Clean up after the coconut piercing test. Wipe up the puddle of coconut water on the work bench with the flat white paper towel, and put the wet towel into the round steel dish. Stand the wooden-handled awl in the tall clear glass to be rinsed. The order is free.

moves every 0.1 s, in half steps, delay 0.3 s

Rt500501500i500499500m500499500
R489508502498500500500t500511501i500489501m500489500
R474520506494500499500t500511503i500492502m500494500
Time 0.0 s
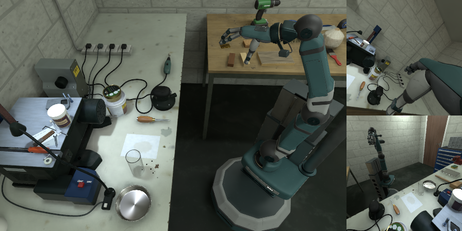C550 R550622430456588519423452543096t515488623i521606624m504606625e631672395

R457534509491500496500t500507501i500494501m500496500
R446546512489500495500m500499500
R433556513487500495500t500514501i500491501m500495500
R422564517483502494500t500500499i500499499m500496500
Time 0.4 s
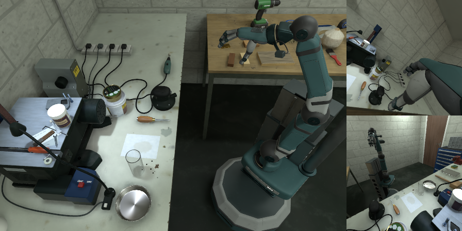C550 R547625431456588517423454544086t515497625i521597626m504599625e631672395

R416568517481502492500t500507500i500496500m500496500
R416570517481502492500t500494499i500504499m500499500
R414570517483504492500t500495499
R413572519483504492500
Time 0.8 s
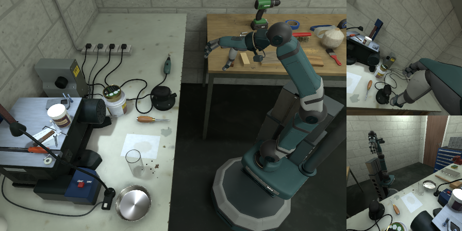C550 R531639434461592506421464550075t515504625i521592626m504595625e627671397

R414572517483506492500
R414572517483506492500
R416572516485506492500
R418576516485506492500
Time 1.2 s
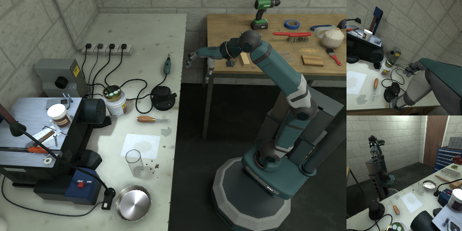C550 R516652437467594497421474555080t515499624i521595626m504594625e621670400

R420578516485506492500
R420578516487506493500
R421580514487506493500
R425580515489506493500
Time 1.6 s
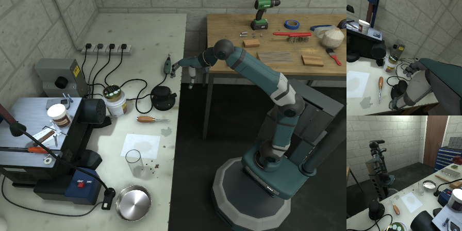C550 R497669441473595487422486561081t515499624i521595626m504594625e607670406

R427584516489506493500
R429586514491506494500
R433588513491506496500
R436590512493504496500
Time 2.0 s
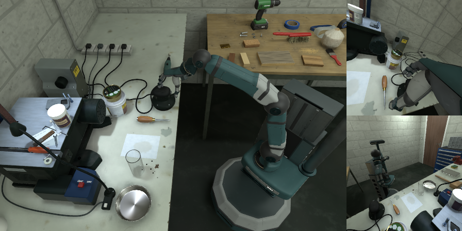C550 R481686444477595480424496565081t515499624i521595626m504594625e594673410

R440590513495504497500
R442592511495502497500
R448586511495504497500
R453576510
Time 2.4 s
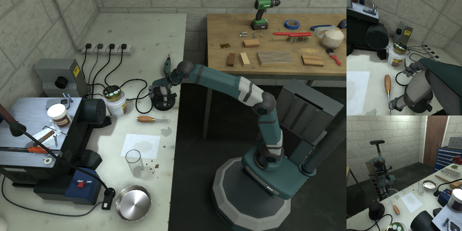C550 R470702446480595476426502567081t515499624i521595626m504594625e586676413

R461562507497502497500
R470548505
R481530504498502500500
R491512502
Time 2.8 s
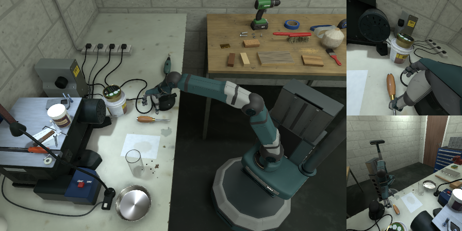C550 R458720448482595473428506569081t515499624i521595626m504594625e574682417

hold
hold
R496516499
R493534496500498500500
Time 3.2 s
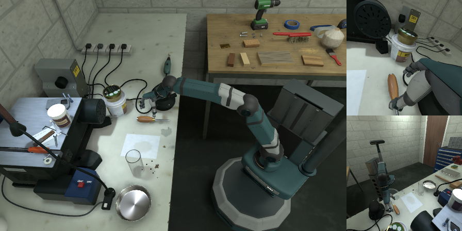C550 R456724448482594472428507569081t515499624i521595626m504594625e572683417

R491548496
R493550496
R496544499
R498536500
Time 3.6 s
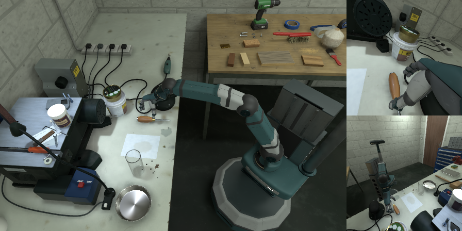C550 R455728448482594472428507569081t515499624i521595626m504594625e572683417

R500526500
R500520500
R500510500
Rm500501500
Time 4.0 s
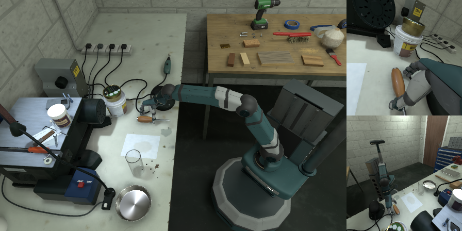C550 R454737448482594472428507569081t515499624i521595626m504594625e571684417

hold
hold
R497504495t500506500i500496500m499495500
R496502491
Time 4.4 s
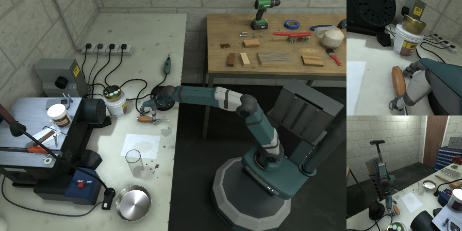C550 R454738448482594472428506569081t515499624i521595626m505594625e571684417

R493502488500498498500t500506500i500496500m500495500
R491502488t500505500i500496500m500495501
R488502489500498500500t500505500i500495500m500495501
R490502491t500505500m500495500
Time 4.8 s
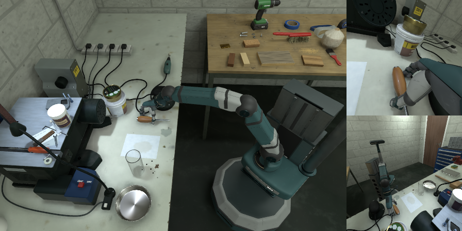C550 R453738447482594472427507568071t515504624i521591625m504590625e570684417

R490502491t500505500i500495500m500495500
R490502491499498498500t500505500i500495500m500495500
R490502491t500504500i500495500m500495500
R492502492500498500500t500504500i500495500m500495500
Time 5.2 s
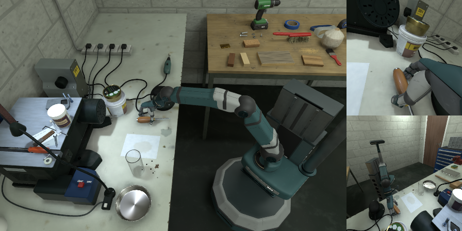C550 R451738446482594472427506568060t515510624i521586625m504584625e569685417

R492502492t500504500i500495500m500495500
R492502492t500504500i500495500m500496500
R494502492t500504500i500495500m500496500
R494502490500498500500t500504500i500495500m500496501
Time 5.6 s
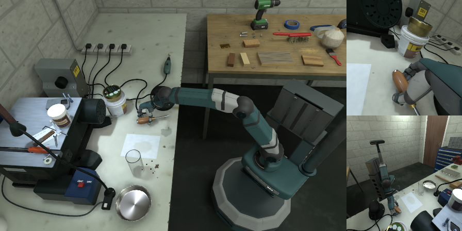C550 R450739444483594472426507567048t515515624i521580625m504577625e567686417

R494502488t500504500i500495500m500496501
R494502488t500504500i500495500m500496501
Rt500504500i500495500m500495500
R497502495t500504500i500494500m500495500
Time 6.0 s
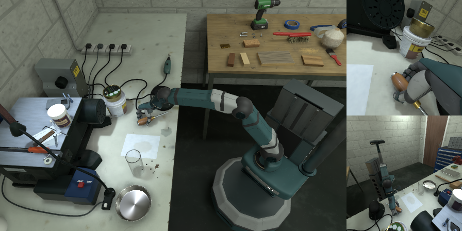C550 R448739443483594471425507566038t515520624i521574626m504572625e566687417

R501502494t500499500i500499500m500495500
R504502491500498500500m500496500
R507502487t500504499i500496499m499500500
R507502487t501513498i500491498m500499499
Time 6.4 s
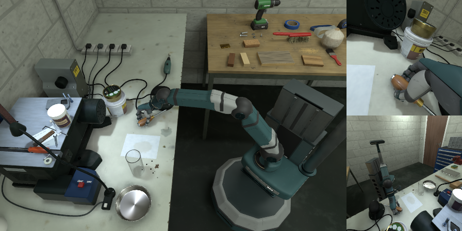C550 R448739442483594471425507566031t515521625i521570626m504566625e566687416

R507502487t502520496i500487497m500497499
R507500489500498498500t502521495i500486496m500494498
R507500489
R507498489500498500500m500493498
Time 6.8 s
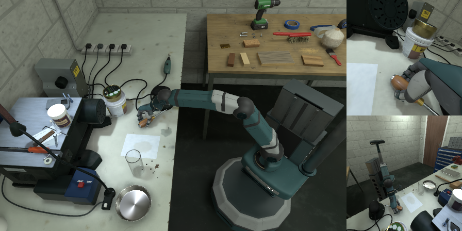C550 R449739440483594471424507565029t515523624i521568625m504566625e567686416

R504484491499500504500i499486496
R501468496501500506500
R502448500502500509500t502516496i499488497m501494498
R502440500504500511500t502513497i499490498m501495499
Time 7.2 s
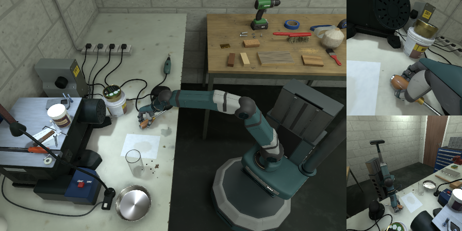C550 R451739438484594471423507564028t515524624i522568625m504566625e569685415

R502442500502500511500t502515496i499489497m500495498
R502456500502500509500t502518496i499487497m500494498
R500474500t502520495i499486496m500493497
hold
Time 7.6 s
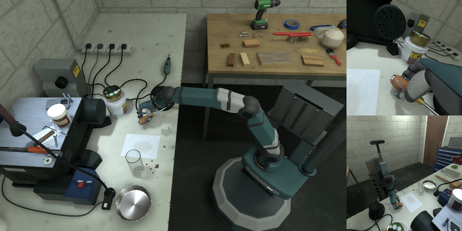C550 R451727438477593473423500564028t515524624i521568626m504566625e573682414

hold
hold
R500486490499502506500
R501472480496504509500
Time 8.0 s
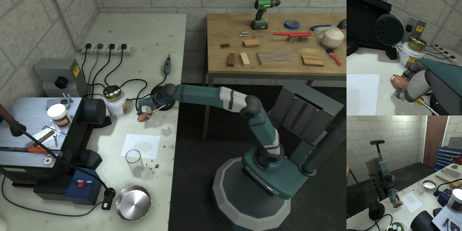C550 R450724438475593473423498564028t515524624i521568625m504565625e574682413

R501454467494504515500
R499444459491506521500
R498432448488508526500
R498420440483508529500
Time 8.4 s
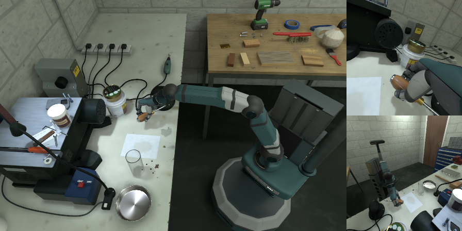C550 R450719434469591472425495566028t515524624i521568625m504565625e576680412

R497414434483506531500
R497414432480504532500
R497418432478504534500
R497422432476502533500
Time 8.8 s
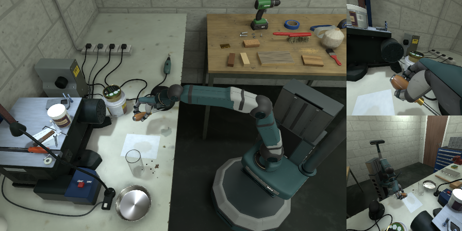C550 R449703422450579465430488570028t515524624i521568625m504565625e584676408

R495428431474500531500
R495434433474500531500
R493442435472498531500
R495446433472496531500
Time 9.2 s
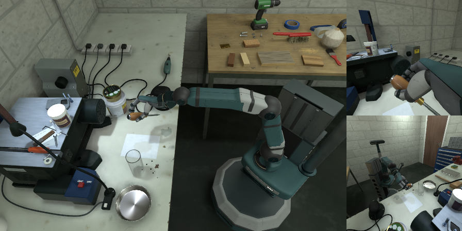C550 R447686408433559455435484574028t515524624i521568625m504565625e590674405

R495454433473494529500
R494458437471494528500
R492464437471492526500
R492468437471490526500
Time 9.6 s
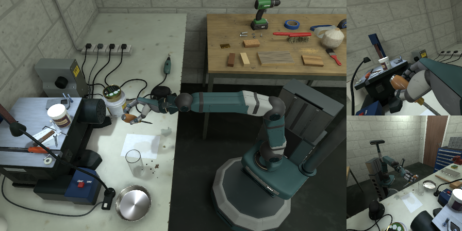C550 R446674395425534444437484576028t515524624i521568625m504565625e592673403

R492470437471490526500
R494472439470488524500
R494474447473490520500
R494476454477490517500
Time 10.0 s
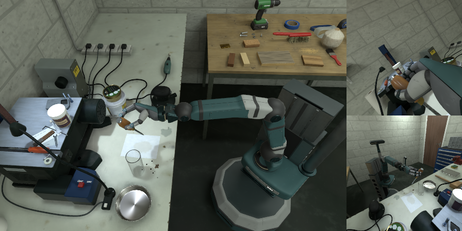C550 R444666382424508435435488575028t515524624i521568625m504565625e591674401

R494482462482492514500
R497486469487492511500
R498492483492496506500t504520495
hold
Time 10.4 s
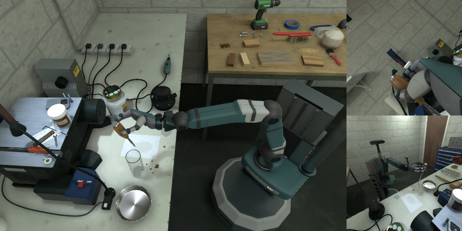C550 R443661372429487430431491572028t514524624i521568625m504565625e587675399

hold
hold
R504518499499500506500
R507538497500500510500
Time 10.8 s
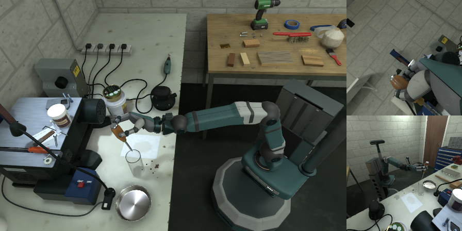C550 R443659370431483430430492571028t516524624i521568625m504565625e586675398

R509558498500500510500
R511568498500500510500
R513578499500500510500
R512582501500500508500
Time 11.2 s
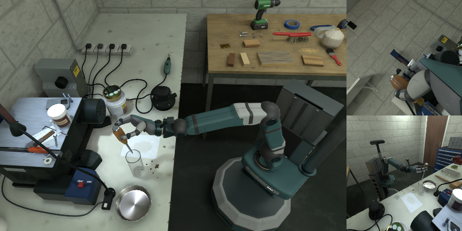C550 R444666370432479430430488571028t516524624i521568625m504565625e586675398

R512582501501500506500
R510580500499500506500
R506574499t502520495
R504564501
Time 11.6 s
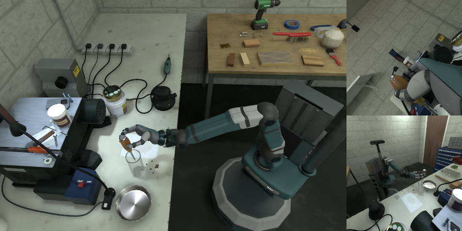C550 R447682370433475430431484571028t516524624i521568625m504565625e584676398

R504552501
R502540500
R502530500
R500524500
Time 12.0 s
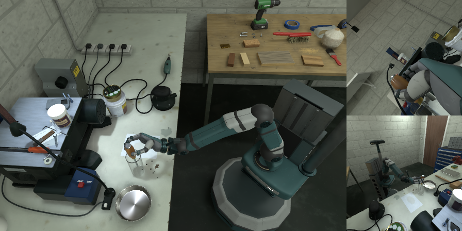C550 R448695371434474430432483571028t515524624i521568625m504565625e580678398

R500514500
R500504498502500500500
hold
hold
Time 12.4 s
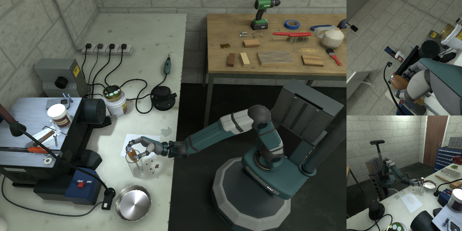C550 R448701371434474430432484571028t515524624i521568625m504565625e577679397

Rt501515496i500490497m500495498
Rt500505499i500496499m500498499
Rt500499500i500501500m500501500
Rt501497500i500503500m500503500
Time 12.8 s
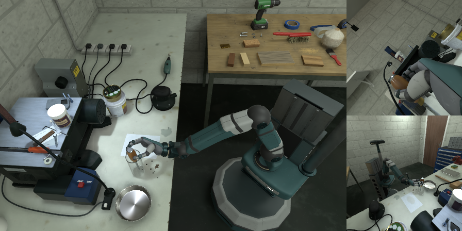C550 R448701370434474430432483571028t515524624i521568625m504565625e578679397

Rt501496500i500505500m500505500
Rt501485500i500517500m500516500
Rt500488500i500514500m500516500
Rt500492500
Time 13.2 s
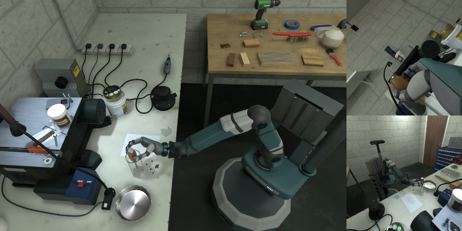C550 R448701370434474430432483571034t515520624i521571625m504568625e578679397

hold
hold
R500496502500500498500t500501500
R500478502500500492500
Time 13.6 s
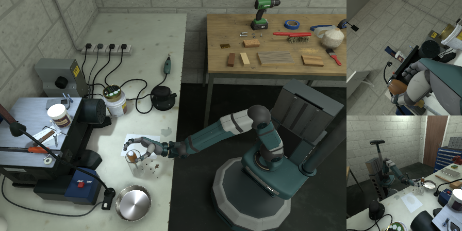C550 R448701370434474430432483571061t515509624i521584625m504584625e578679397

R500454500501500486500
R502428500505500481500
R501418504508502475500
R503426515517504473500
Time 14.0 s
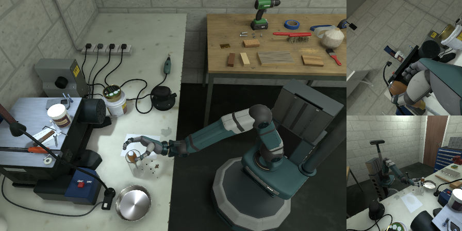C550 R448697371432478430431486571060t515509624i521585625m504584625e581677398

R503446523525506473500
R501468531532508477500
R500484535536508479500
R500494537535506481500
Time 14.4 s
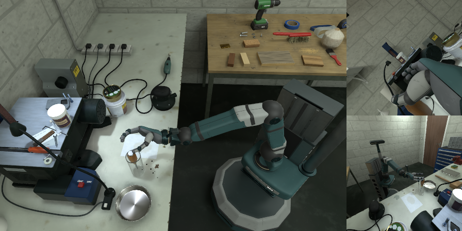C550 R448684372429494430431491571060t515509624i521585625m504584625e589674399

R500494537535504481500
R499494539537504480500
R498494536536502479500
R498494536536500479500
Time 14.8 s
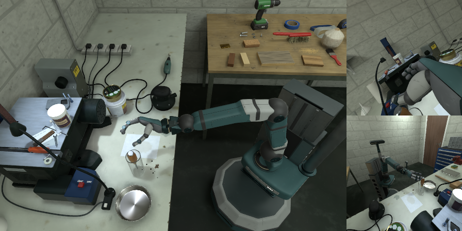C550 R448682380427524436432483571060t515509624i521585625m504584625e594673401

R498496536536498479500
R496498536536498479500
R496502534534496477500
R496506534534494477500
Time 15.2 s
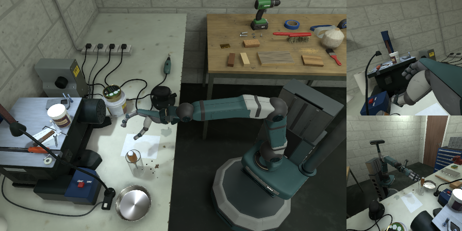C550 R448682387432549446429475566060t515509624i521585625m504584625e593673402

R497510532532492477500
R495516530532490477500
R495522530532488477500
R496530526530486478500
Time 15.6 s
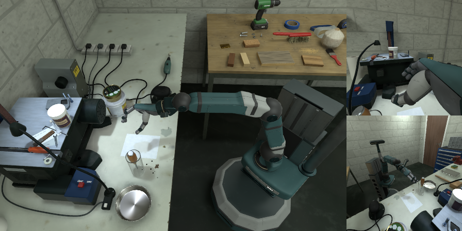C550 R448684394444571458422473557060t515510624i521585625m504584625e587675403

R497538524530486478500
R495546519528484476500
R496556518528482476500
R495570513526480475500
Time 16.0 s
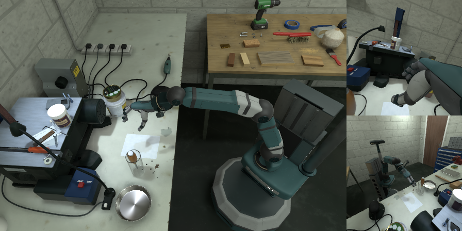C550 R447689400458585469415474545060t515510624i521585625m504584625e582677403

R495580511526478477500
R494588507524478477500
R497590505521478478500
R497586503519478480500
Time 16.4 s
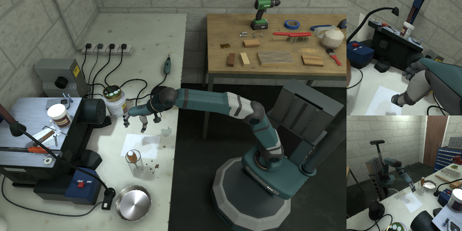C550 R447704404479596484405484527060t515510624i521585625m504584625e572681404

R497576503517480481500
R497558503514484485500
R498544501509488490500
R500526502505492495500
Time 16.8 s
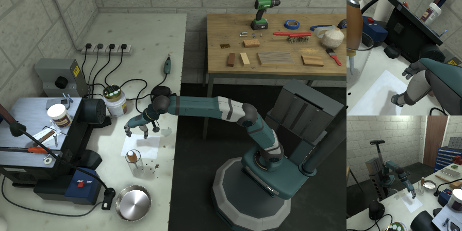C550 R447722405495600496401495510060t515510624i521585625m504584625e566685405

R500510500
R500500500500500500500
hold
R500502500
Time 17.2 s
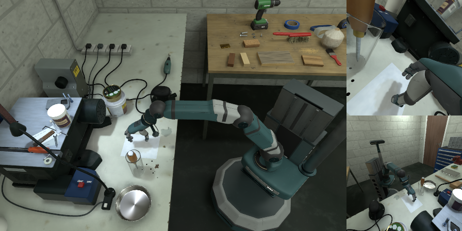C550 R447728406500600500400500504060t515510624i521585625m504584625e564687405

R502520500
R502540500
R500550500
R500546500
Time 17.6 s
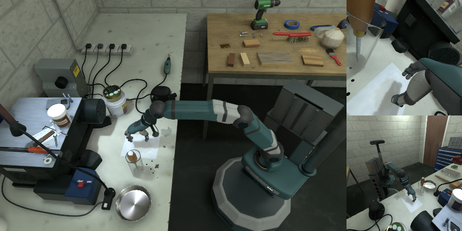C550 R447729406500600500400500504060t515510624i521585625m504584625e564687405

R500536500
R500526500
R500514500
R500506500
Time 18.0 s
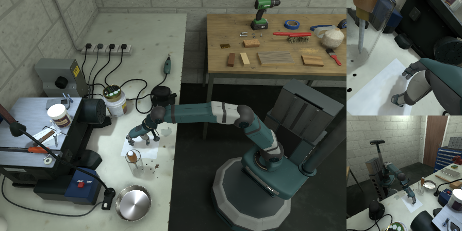C550 R447739406500600500400500504060t515510624i521585625m504584625e565686405

hold
hold
Rt500505500i500495500m500495501
hold
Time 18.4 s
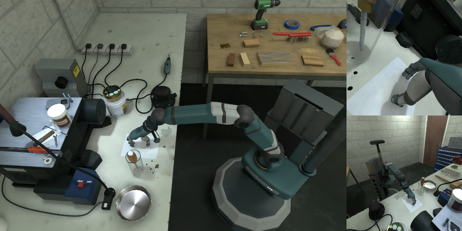C550 R447740406500600500400500504060t515510624i521585625m504584625e565686405

R500506500i500495500
R500506500t500504500i500495500m500495500
Rt500504500i500495500m500495500
Rt500504500i500495500m500495500
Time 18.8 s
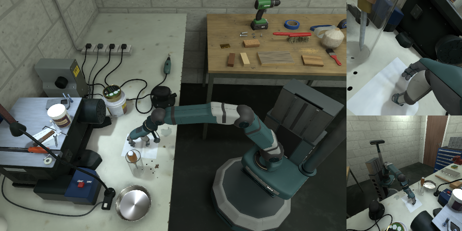C550 R447740406499600500400499504053t515513624i521581625m504581625e565686405

Rt500504500i500495500m500495500
Rt500504500i500495500m500495500
Rt500505500i500495500m500495500
Rt500505500i500495500m500495500
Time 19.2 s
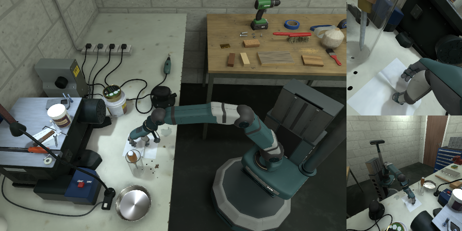C550 R447740406500600500400500504044t515515624i521574625m504574625e565686405

Rt500505500i500495500m500495500
Rt500505500i500495500m500495500
Rt500506500i500495500m500495500
Rt500506500i500494500m500495500
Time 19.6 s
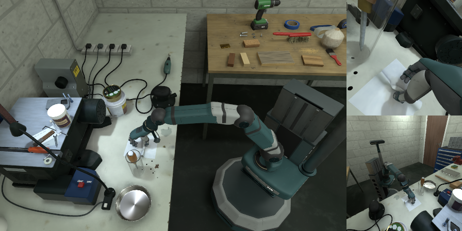C550 R447740406500600500400500504034t515519625i521568626m504568625e565686405

Rt500506500i500494500m500495500
Rt500506500i500494500m500495500
Rt500507500i500494500m500495500
Rt500507500i500494500m500495500
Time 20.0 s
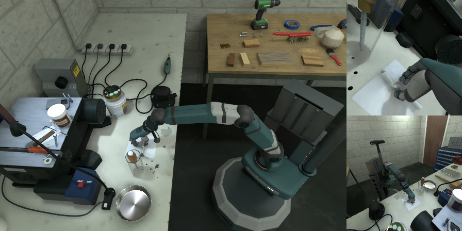C550 R447740406500600500400500504025t515523625i521563626m504563625e565686405

Rt500507500i500494500m500495500
Rt500507500i500493500m500495500
Rt500508499i500493499m500495500
Rt501508499i500494498m500494499
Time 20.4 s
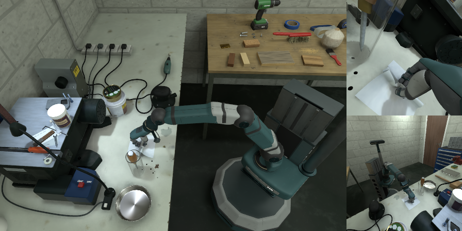C550 R447740406500600500400500504012t515529625i521556626m504556625e565686405

Rt501508500m500494500
Rt501507500
Rt502513496i499492497m501497498
Rt503525489i498483493m501492495
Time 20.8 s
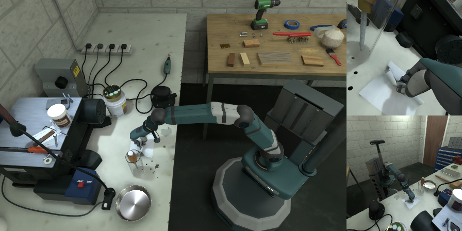C550 R447740406500600500400500504000t515536625i521549625m504549625e565686405

Rt504534483i497477488m501489493
hold
Ri497479489
hold
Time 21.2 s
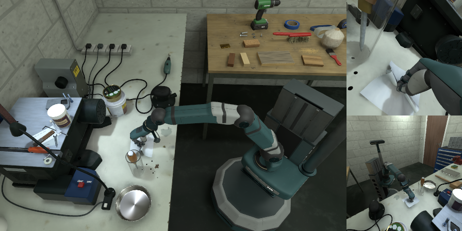C550 R447740406500600500400500504000t514537625i521548625m504547625e565686405

R498498500t504534484
R498482500
R507462506
R524448514500502500500
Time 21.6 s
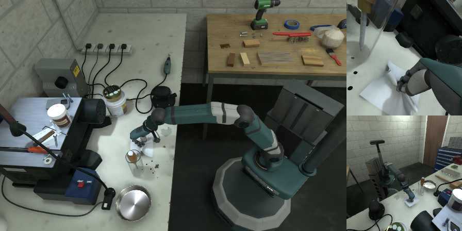C550 R447740406500600500400500504000t515537625i522547625m506548625e565686405

R543458528500506500500
R562480541500508500500
R577494549500510500500
R582500552500510498500
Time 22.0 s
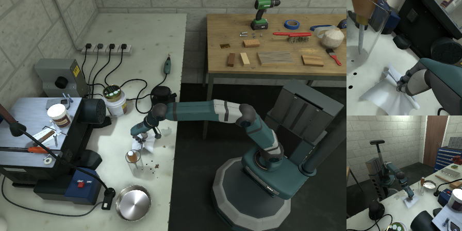C550 R450732408500600500400500505000t515537625i522547625m506548625e567685405

R580502553500512498500
R576504553500512498500
R569502547500510498500
R557502538500508498500
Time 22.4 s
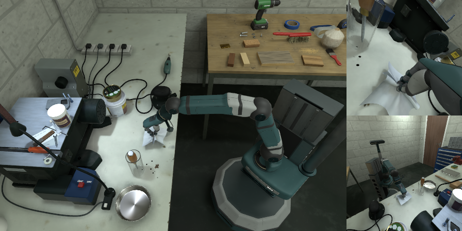C550 R467731418500600500401500513000t515537625i522547625m506548625e584676407

R539500527500506500500
R517500514500504500500
hold
R499502504500500498500
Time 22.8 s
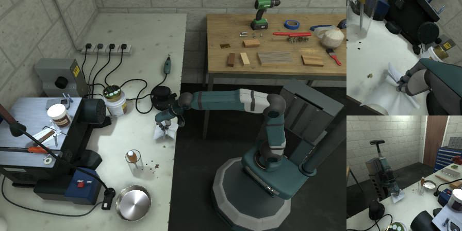C550 R478732425500600500402500519000t515537625i522547625m506548625e593673407

R500500502
hold
R498502500
R495518497
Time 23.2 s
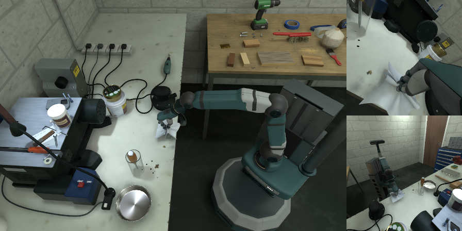C550 R479732426500600500402500520000t515537625i522547625m506548625e595672407

R489534493500498500500
R486542491
R488540491500498500500
R499526487500498500500
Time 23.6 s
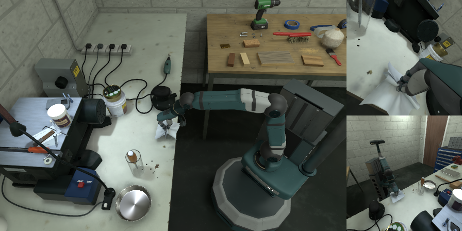C550 R478735426500600500402500519000t515537625i522547625m506548625e594673407

R513510487
R527506492
R531506501500502500500
R529506517500504500500
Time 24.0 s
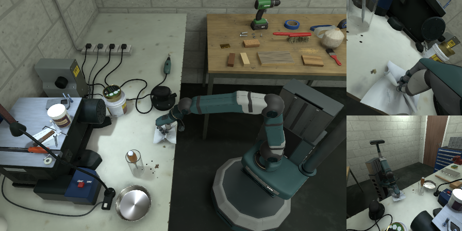C550 R478740424500600500402500518000t515537625i522547625m506548625e593673407

R520506529500506500500
R506506538500508498500
R491506541500508498500
R471506534
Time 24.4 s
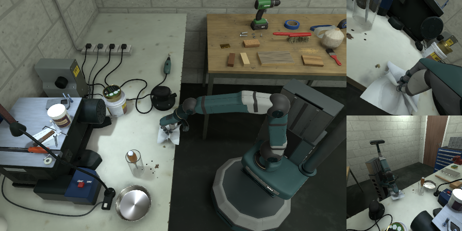C550 R483740426499600500402499520000t515537625i522547625m506548625e597672406

R458506523
R451506501500498500500
R454506479500494500500
R466506459500490502500
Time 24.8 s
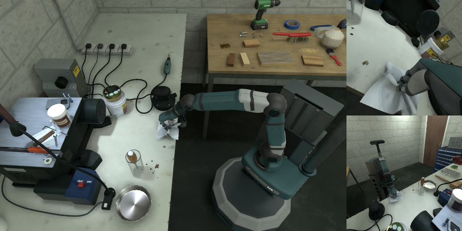C550 R478740432500600500403500524000t515537625i522547625m506548625e592673408

R484506445501488502500
R512506441500488502500
R535506447500492500500
R555506468
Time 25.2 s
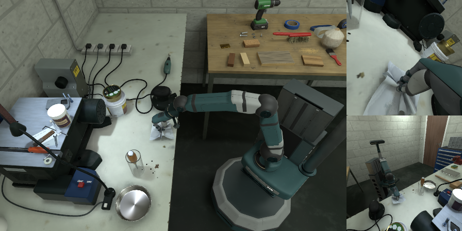C550 R472740426500600500402500518000t515537625i522547625m506548625e587675408

R564506490
R559506520500508500500
R545506545498512500500
R522506565499514498500
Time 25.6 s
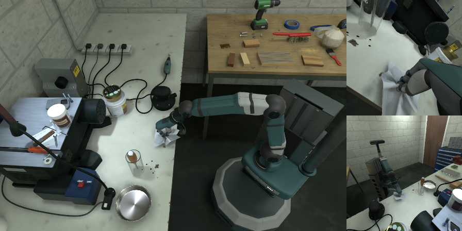C550 R481740419499600500401499515000t515537625i522547625m506548625e596672405

R500506570500514498500
R471506563500510498500
R450506548500506500500
R434506520500500500500
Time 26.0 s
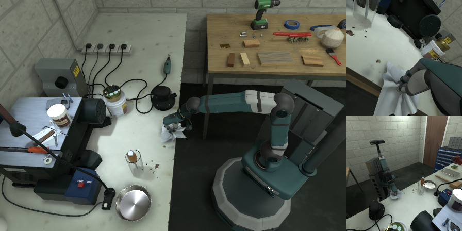C550 R486740429500600500403500523000t515537625i522547625m506548625e599671406

R430506492500494500500
R444506460500490500500
R461506438500486502500
R494506427501486502500
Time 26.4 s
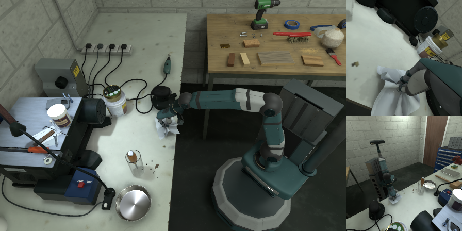C550 R476740434500600500403500525000t515537625i522547625m506548625e591674409

R521506429500486500500
R551506448500492500500
R567506475
R570506506500504500500
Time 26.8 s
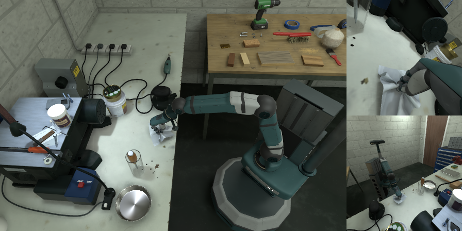C550 R472740421500600500401500515000t515537625i522547625m506548625e587675407

R559506530498510500500
R535506551499514498500
R513506560500514498500
R486506558500510498500
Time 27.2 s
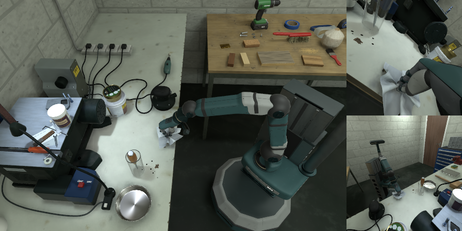C550 R484740421499600500401499517000t515537625i522547625m506548625e599671405

R466506548500506498500
R452506528
R449506507500498500500
R457506484500494502500
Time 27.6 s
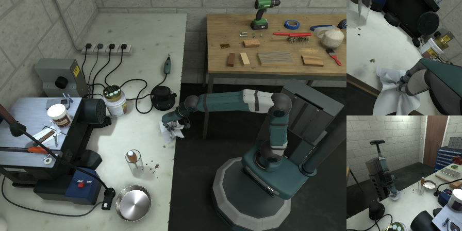C550 R483740431500600500403500524000t515537625i522547625m506548625e596672407

R466506468501492502500
R485506460500492502500
R504506458500492500500
R521506464500494500500
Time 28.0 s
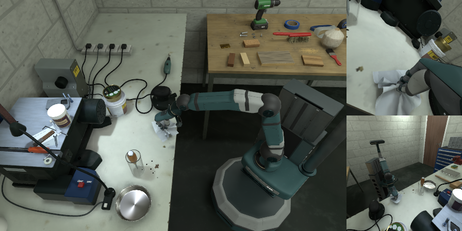C550 R474740429500600500402500521000t515537625i522547625m506548625e589674408

R531506474500496500500
R540506487
R544506496500502500500
R540506513500506500500
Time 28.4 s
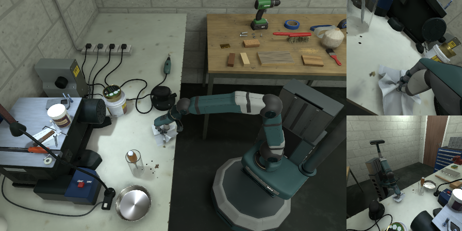C550 R477740423500600500401500517000t515537625i522547625m506548625e592673407

R532506532500508498500
R513506548500510498500
R494506554500510498500
R468506548500508500500
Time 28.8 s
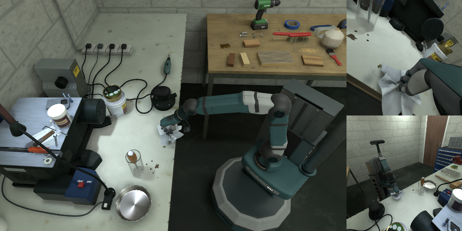C550 R484740425499600500402499520000t515537625i522547625m506548625e599672406

R451506534
R440506509500498500500
R439506488500494500500
R457506484
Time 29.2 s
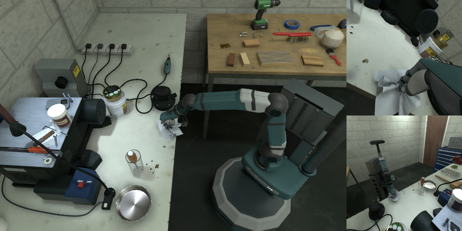C550 R479740433500600500403500525000t515537625i522547625m506548625e593673408

hold
R497506497
hold
R497506495500498500500
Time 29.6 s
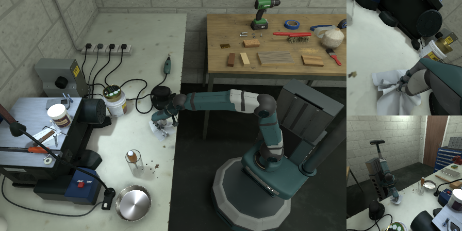C550 R471740432500600500403500522000t515537625i522547625m506548625e585676409

R492506472500494500500
R490506444500490500500
R507506428500486500500
R533506430500488500500
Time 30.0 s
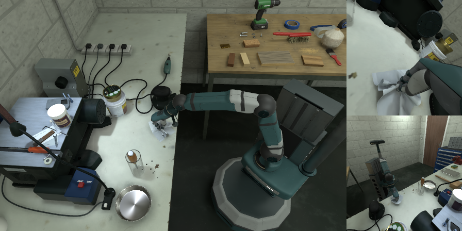C550 R470740430500600500402500521000t515537625i522547625m506548625e585676409

R561506448500492500500
R580506475500498500500
R573506515498506500500
R552506549499514498500
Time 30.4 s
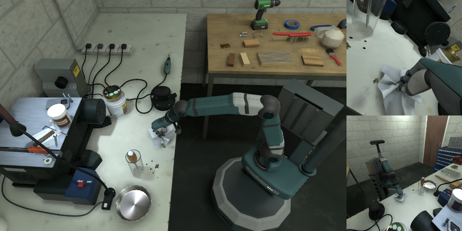C550 R476740417500600500401500513000t515537625i522547625m506548625e592673406

R528506572499516498500
R514506583500518498500
R482506576500514500500
R451506561500508500500
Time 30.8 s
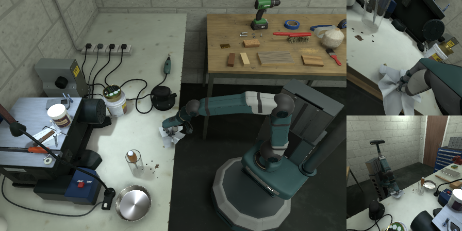C550 R486740423500600500402500519000t515537625i522547625m506548625e600671405

R430506529
R427506497500494500500
R438506465502488500500
R456506443502486500500
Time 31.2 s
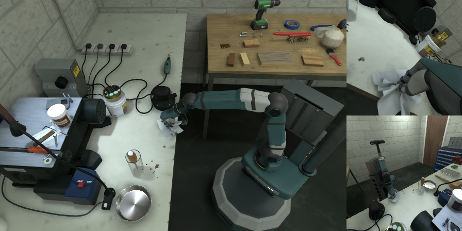C550 R479740435500600499404500527000t515537625i522547625m506548625e592673409

R489506432500486502500
R516506432500488502500
R541506446
R555506466498496500500
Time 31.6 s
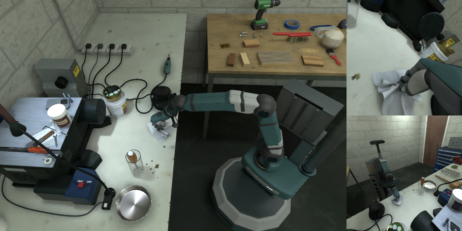C550 R470740426500600500402500518000t515537625i522547625m506548625e585675408

R563506494499502498500
R558506517500506498500
R540506540500510500500
R520506554500512500500
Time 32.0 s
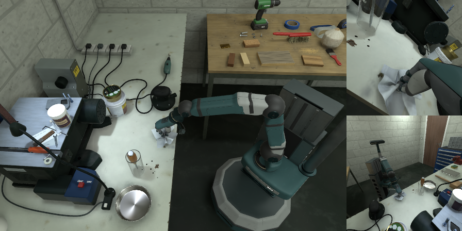C550 R478740419500600500401500515000t515537625i522547625m506548625e592673406

R496506554500510498500
R479506548500508498500
R478506532
hold
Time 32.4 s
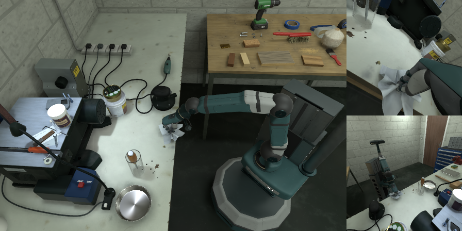C550 R485740427499600500402499522000t515537625i522547625m506548625e599671406

hold
R499506504
hold
R499502504
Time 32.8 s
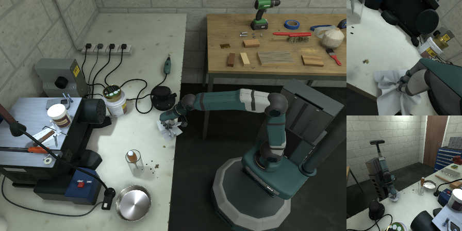C550 R482740432500600500403500524000t515537625i522547625m506548625e595672408

R500484502
R500460500
R501434494
R502422484500498500500
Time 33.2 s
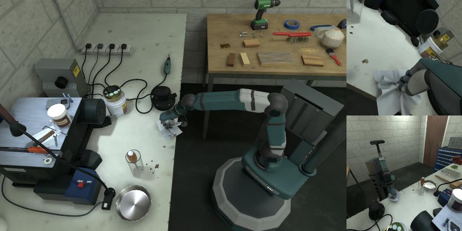C550 R482739432500600500403500524000t515537625i522547625m506548625e595672408

R506430454500490502500
R510448420501484502500
R514468394501478502500
R514480384500476502500
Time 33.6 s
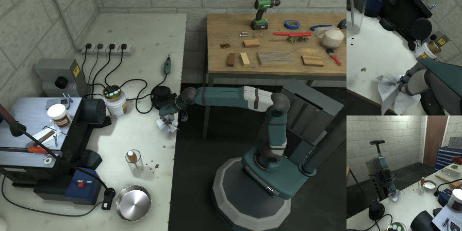C550 R482725428500600500402500522000t515537625i522547625m506548625e598672406

R513488380500476502500
R514488378499476504500
R514488378499474504500
R512488378500474502500
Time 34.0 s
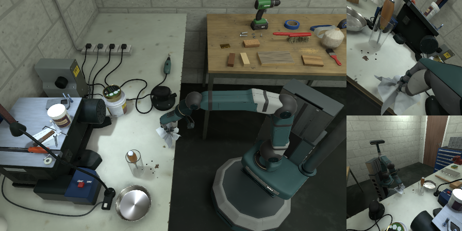C550 R485720410498600501400498508000t515537625i522547625m506548625e603671404

R507488374500474502500
R502490375497476503500
R494490375497476503500
R483490377497476503500
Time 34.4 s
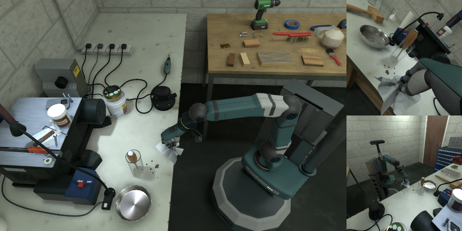C550 R487717383495600500401495487000t515537625i522547625m506548625e605670401

R468492382497478505500
R454492387497482505500
R435496399497486505500
R420498412497490505500
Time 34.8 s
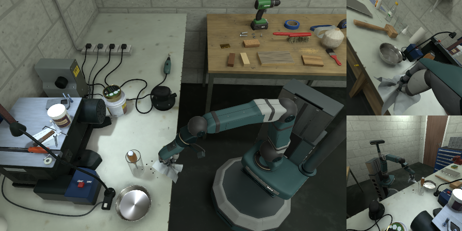C550 R483715360493600498405492471000t515537625i522547625m506548625e599672398

R408500425497494505500
R403502439497498505500
R407502448497498505500
R418502456497498505500
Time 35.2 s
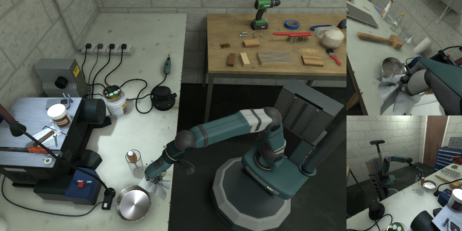C550 R468714342490599496407490464000t515537625i522547625m506548625e581678389

R434502466499500506500
R448502476499500506500
R470502487499500504500
hold
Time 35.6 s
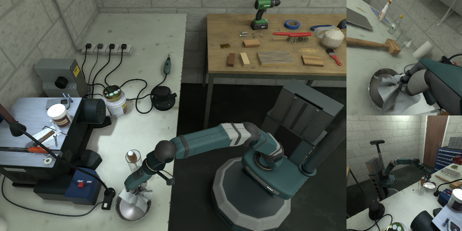C550 R452714333488599495408487463000t515537625i522547625m506548625e562692381

R498498500
hold
hold
hold
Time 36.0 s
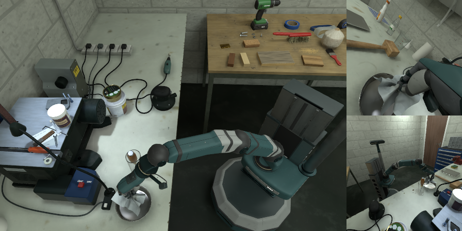C550 R448714332486599495408485463000t515537625i522547625m506548625e558697380

hold
hold
hold
hold
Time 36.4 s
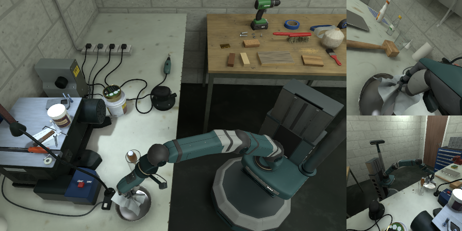C550 R448714332486599494408485463000t515537625i522547624m506548625e558697380

hold
hold
hold
hold
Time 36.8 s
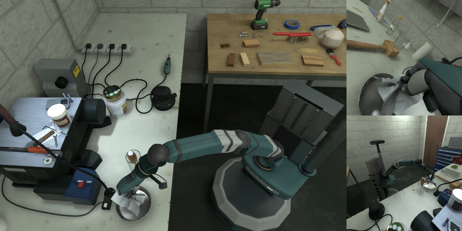C550 R448714332486599494408485463000t515537625i522547624m506548625e558697380

hold
hold
hold
hold
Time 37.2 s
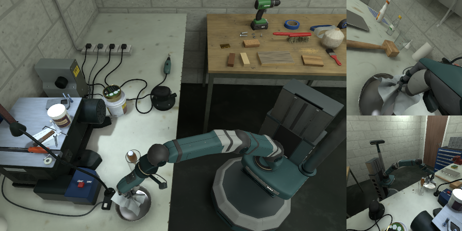C550 R448714332486599494408485463000t515537625i522547624m506548625e558697380

hold
hold
hold
hold
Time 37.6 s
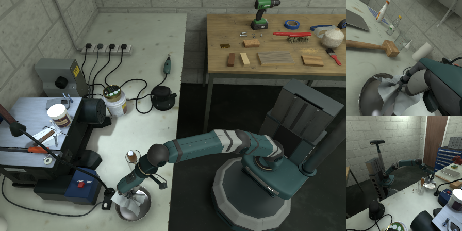C550 R448714332486599494408485463000t515537625i522547624m506548625e558697380

hold
hold
hold
hold
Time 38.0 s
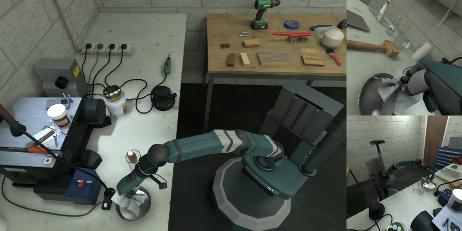C550 R448714332486599494408485463000t515537625i522547624m506548625e558697380

hold
hold
hold
hold
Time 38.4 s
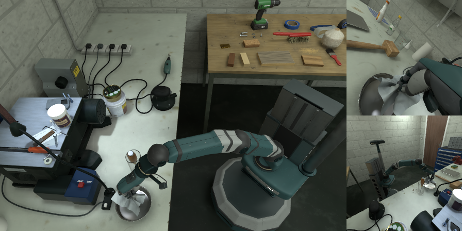C550 R448714332486599494408485463000t515537625i522547624m506548625e558697380

hold
hold
hold
hold
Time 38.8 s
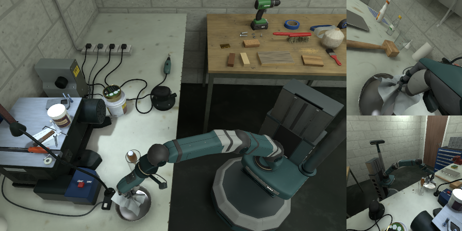C550 R448714332486599494408485463000t515537625i522547624m506548625e558697380

hold
R493520494500500498500
R486542491501500496500
R484562490504500493500
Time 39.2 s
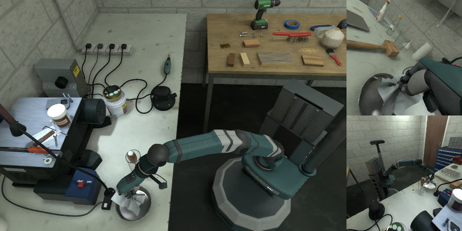C550 R448714332486599494408485463000t515537625i522547624m506548625e558697380

R487564493504500491500
R493562494504500491500
R497556497504500491500
R500544500504500491500
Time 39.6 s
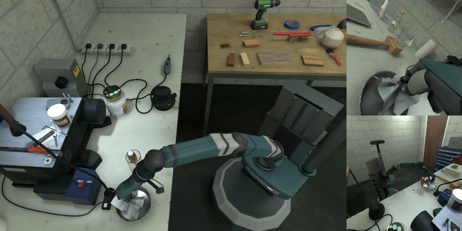C550 R445725330491599496408490463000t515537625i522547624m506548625e554701378

R498538500504500493500
R498522500
hold
R502500500500500500500
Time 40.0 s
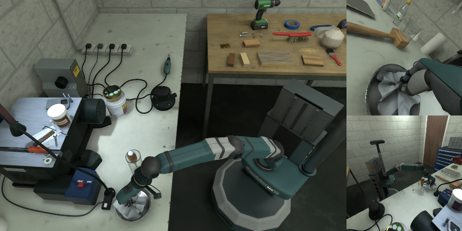C550 R445735330497600499407497463000t515537625i522547625m506548625e552704377

hold
hold
hold
hold
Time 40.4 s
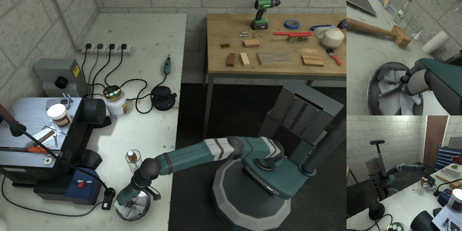C550 R445736330497600499407497463000t515537625i522547625m506548625e552704377

Rt504529487i497484492m499492496
Rt502509496i500506501m499508500
Rt500485500i501524502m498526502
Rt500477500i500529502m499529502
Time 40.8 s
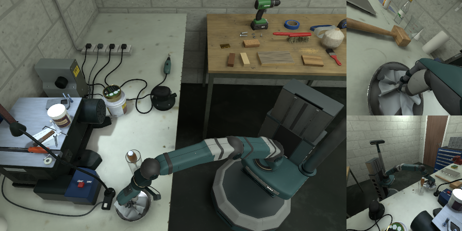C550 R445736330497600499407497463000t515537625i522547625m506548625e552704377

Rt500475501i499523500m499519500
Rt500487500i499514499m500510499
Ri499506499
hold
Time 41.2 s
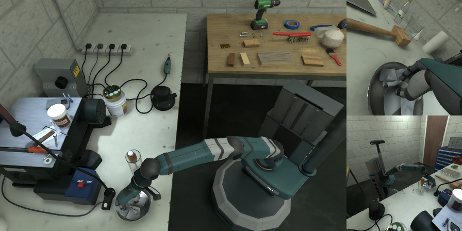C550 R445736330497600499407497463041t515518625i522574627m504575626e552704377

hold
hold
R500490500500500502500
R500472500497500505500m500502500
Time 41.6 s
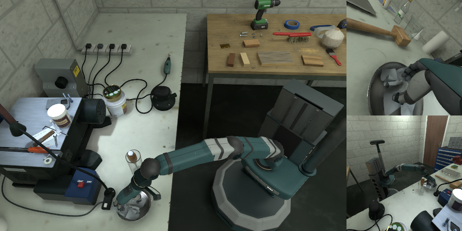C550 R445736330497600499407497463050t515514625i521580626m504578626e552704377

R502452500496500509500
R502438500495500513500m500500499
R502430500494500515500m500499500
R504422501492500517500
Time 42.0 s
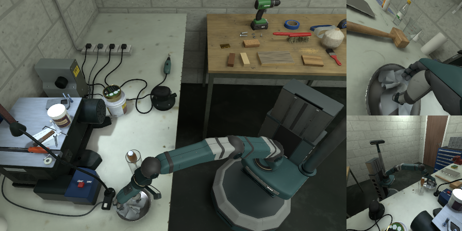C550 R445732330495600498407494463051t515514625i521580626m504580626e552703377

R504424501492500517500
R502430500494500517500
R500442502495500513500
R501454502496500509500
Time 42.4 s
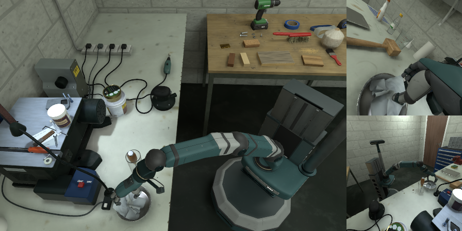C550 R445716330483598493409481464051t515514625i521580626m504579626e557697379

R502470500496500507500
R500486500
hold
hold
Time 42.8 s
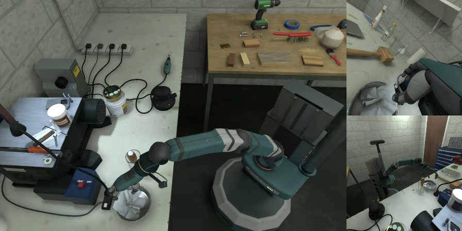C550 R445706330475596490411473464050t515514625i521580626m504579626e559695380

hold
hold
hold
hold
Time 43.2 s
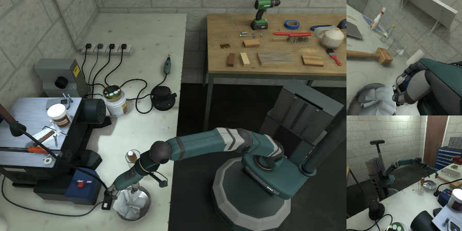C550 R445705330475596490411473464050t515514625i521580626m504579626e559695380

hold
hold
hold
hold
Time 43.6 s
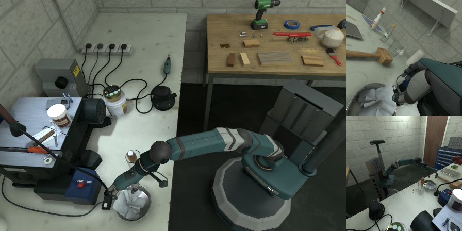C550 R445705330475596490411473464050t515514625i521580626m504579626e559695380

hold
hold
hold
hold
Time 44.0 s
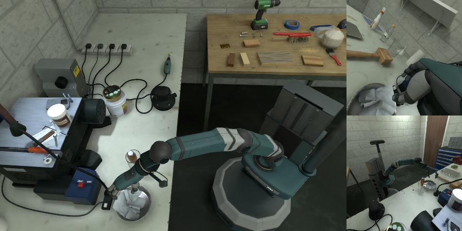C550 R445705330475596490411473464050t515514625i521580626m504579626e559695380

hold
hold
hold
hold
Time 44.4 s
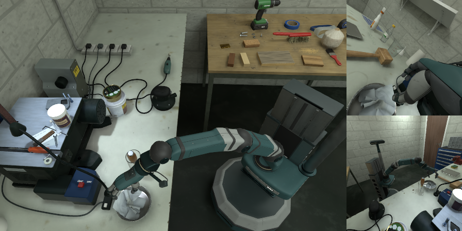C550 R445705330475596490411473464050t515514625i521580626m504579626e559695380

done
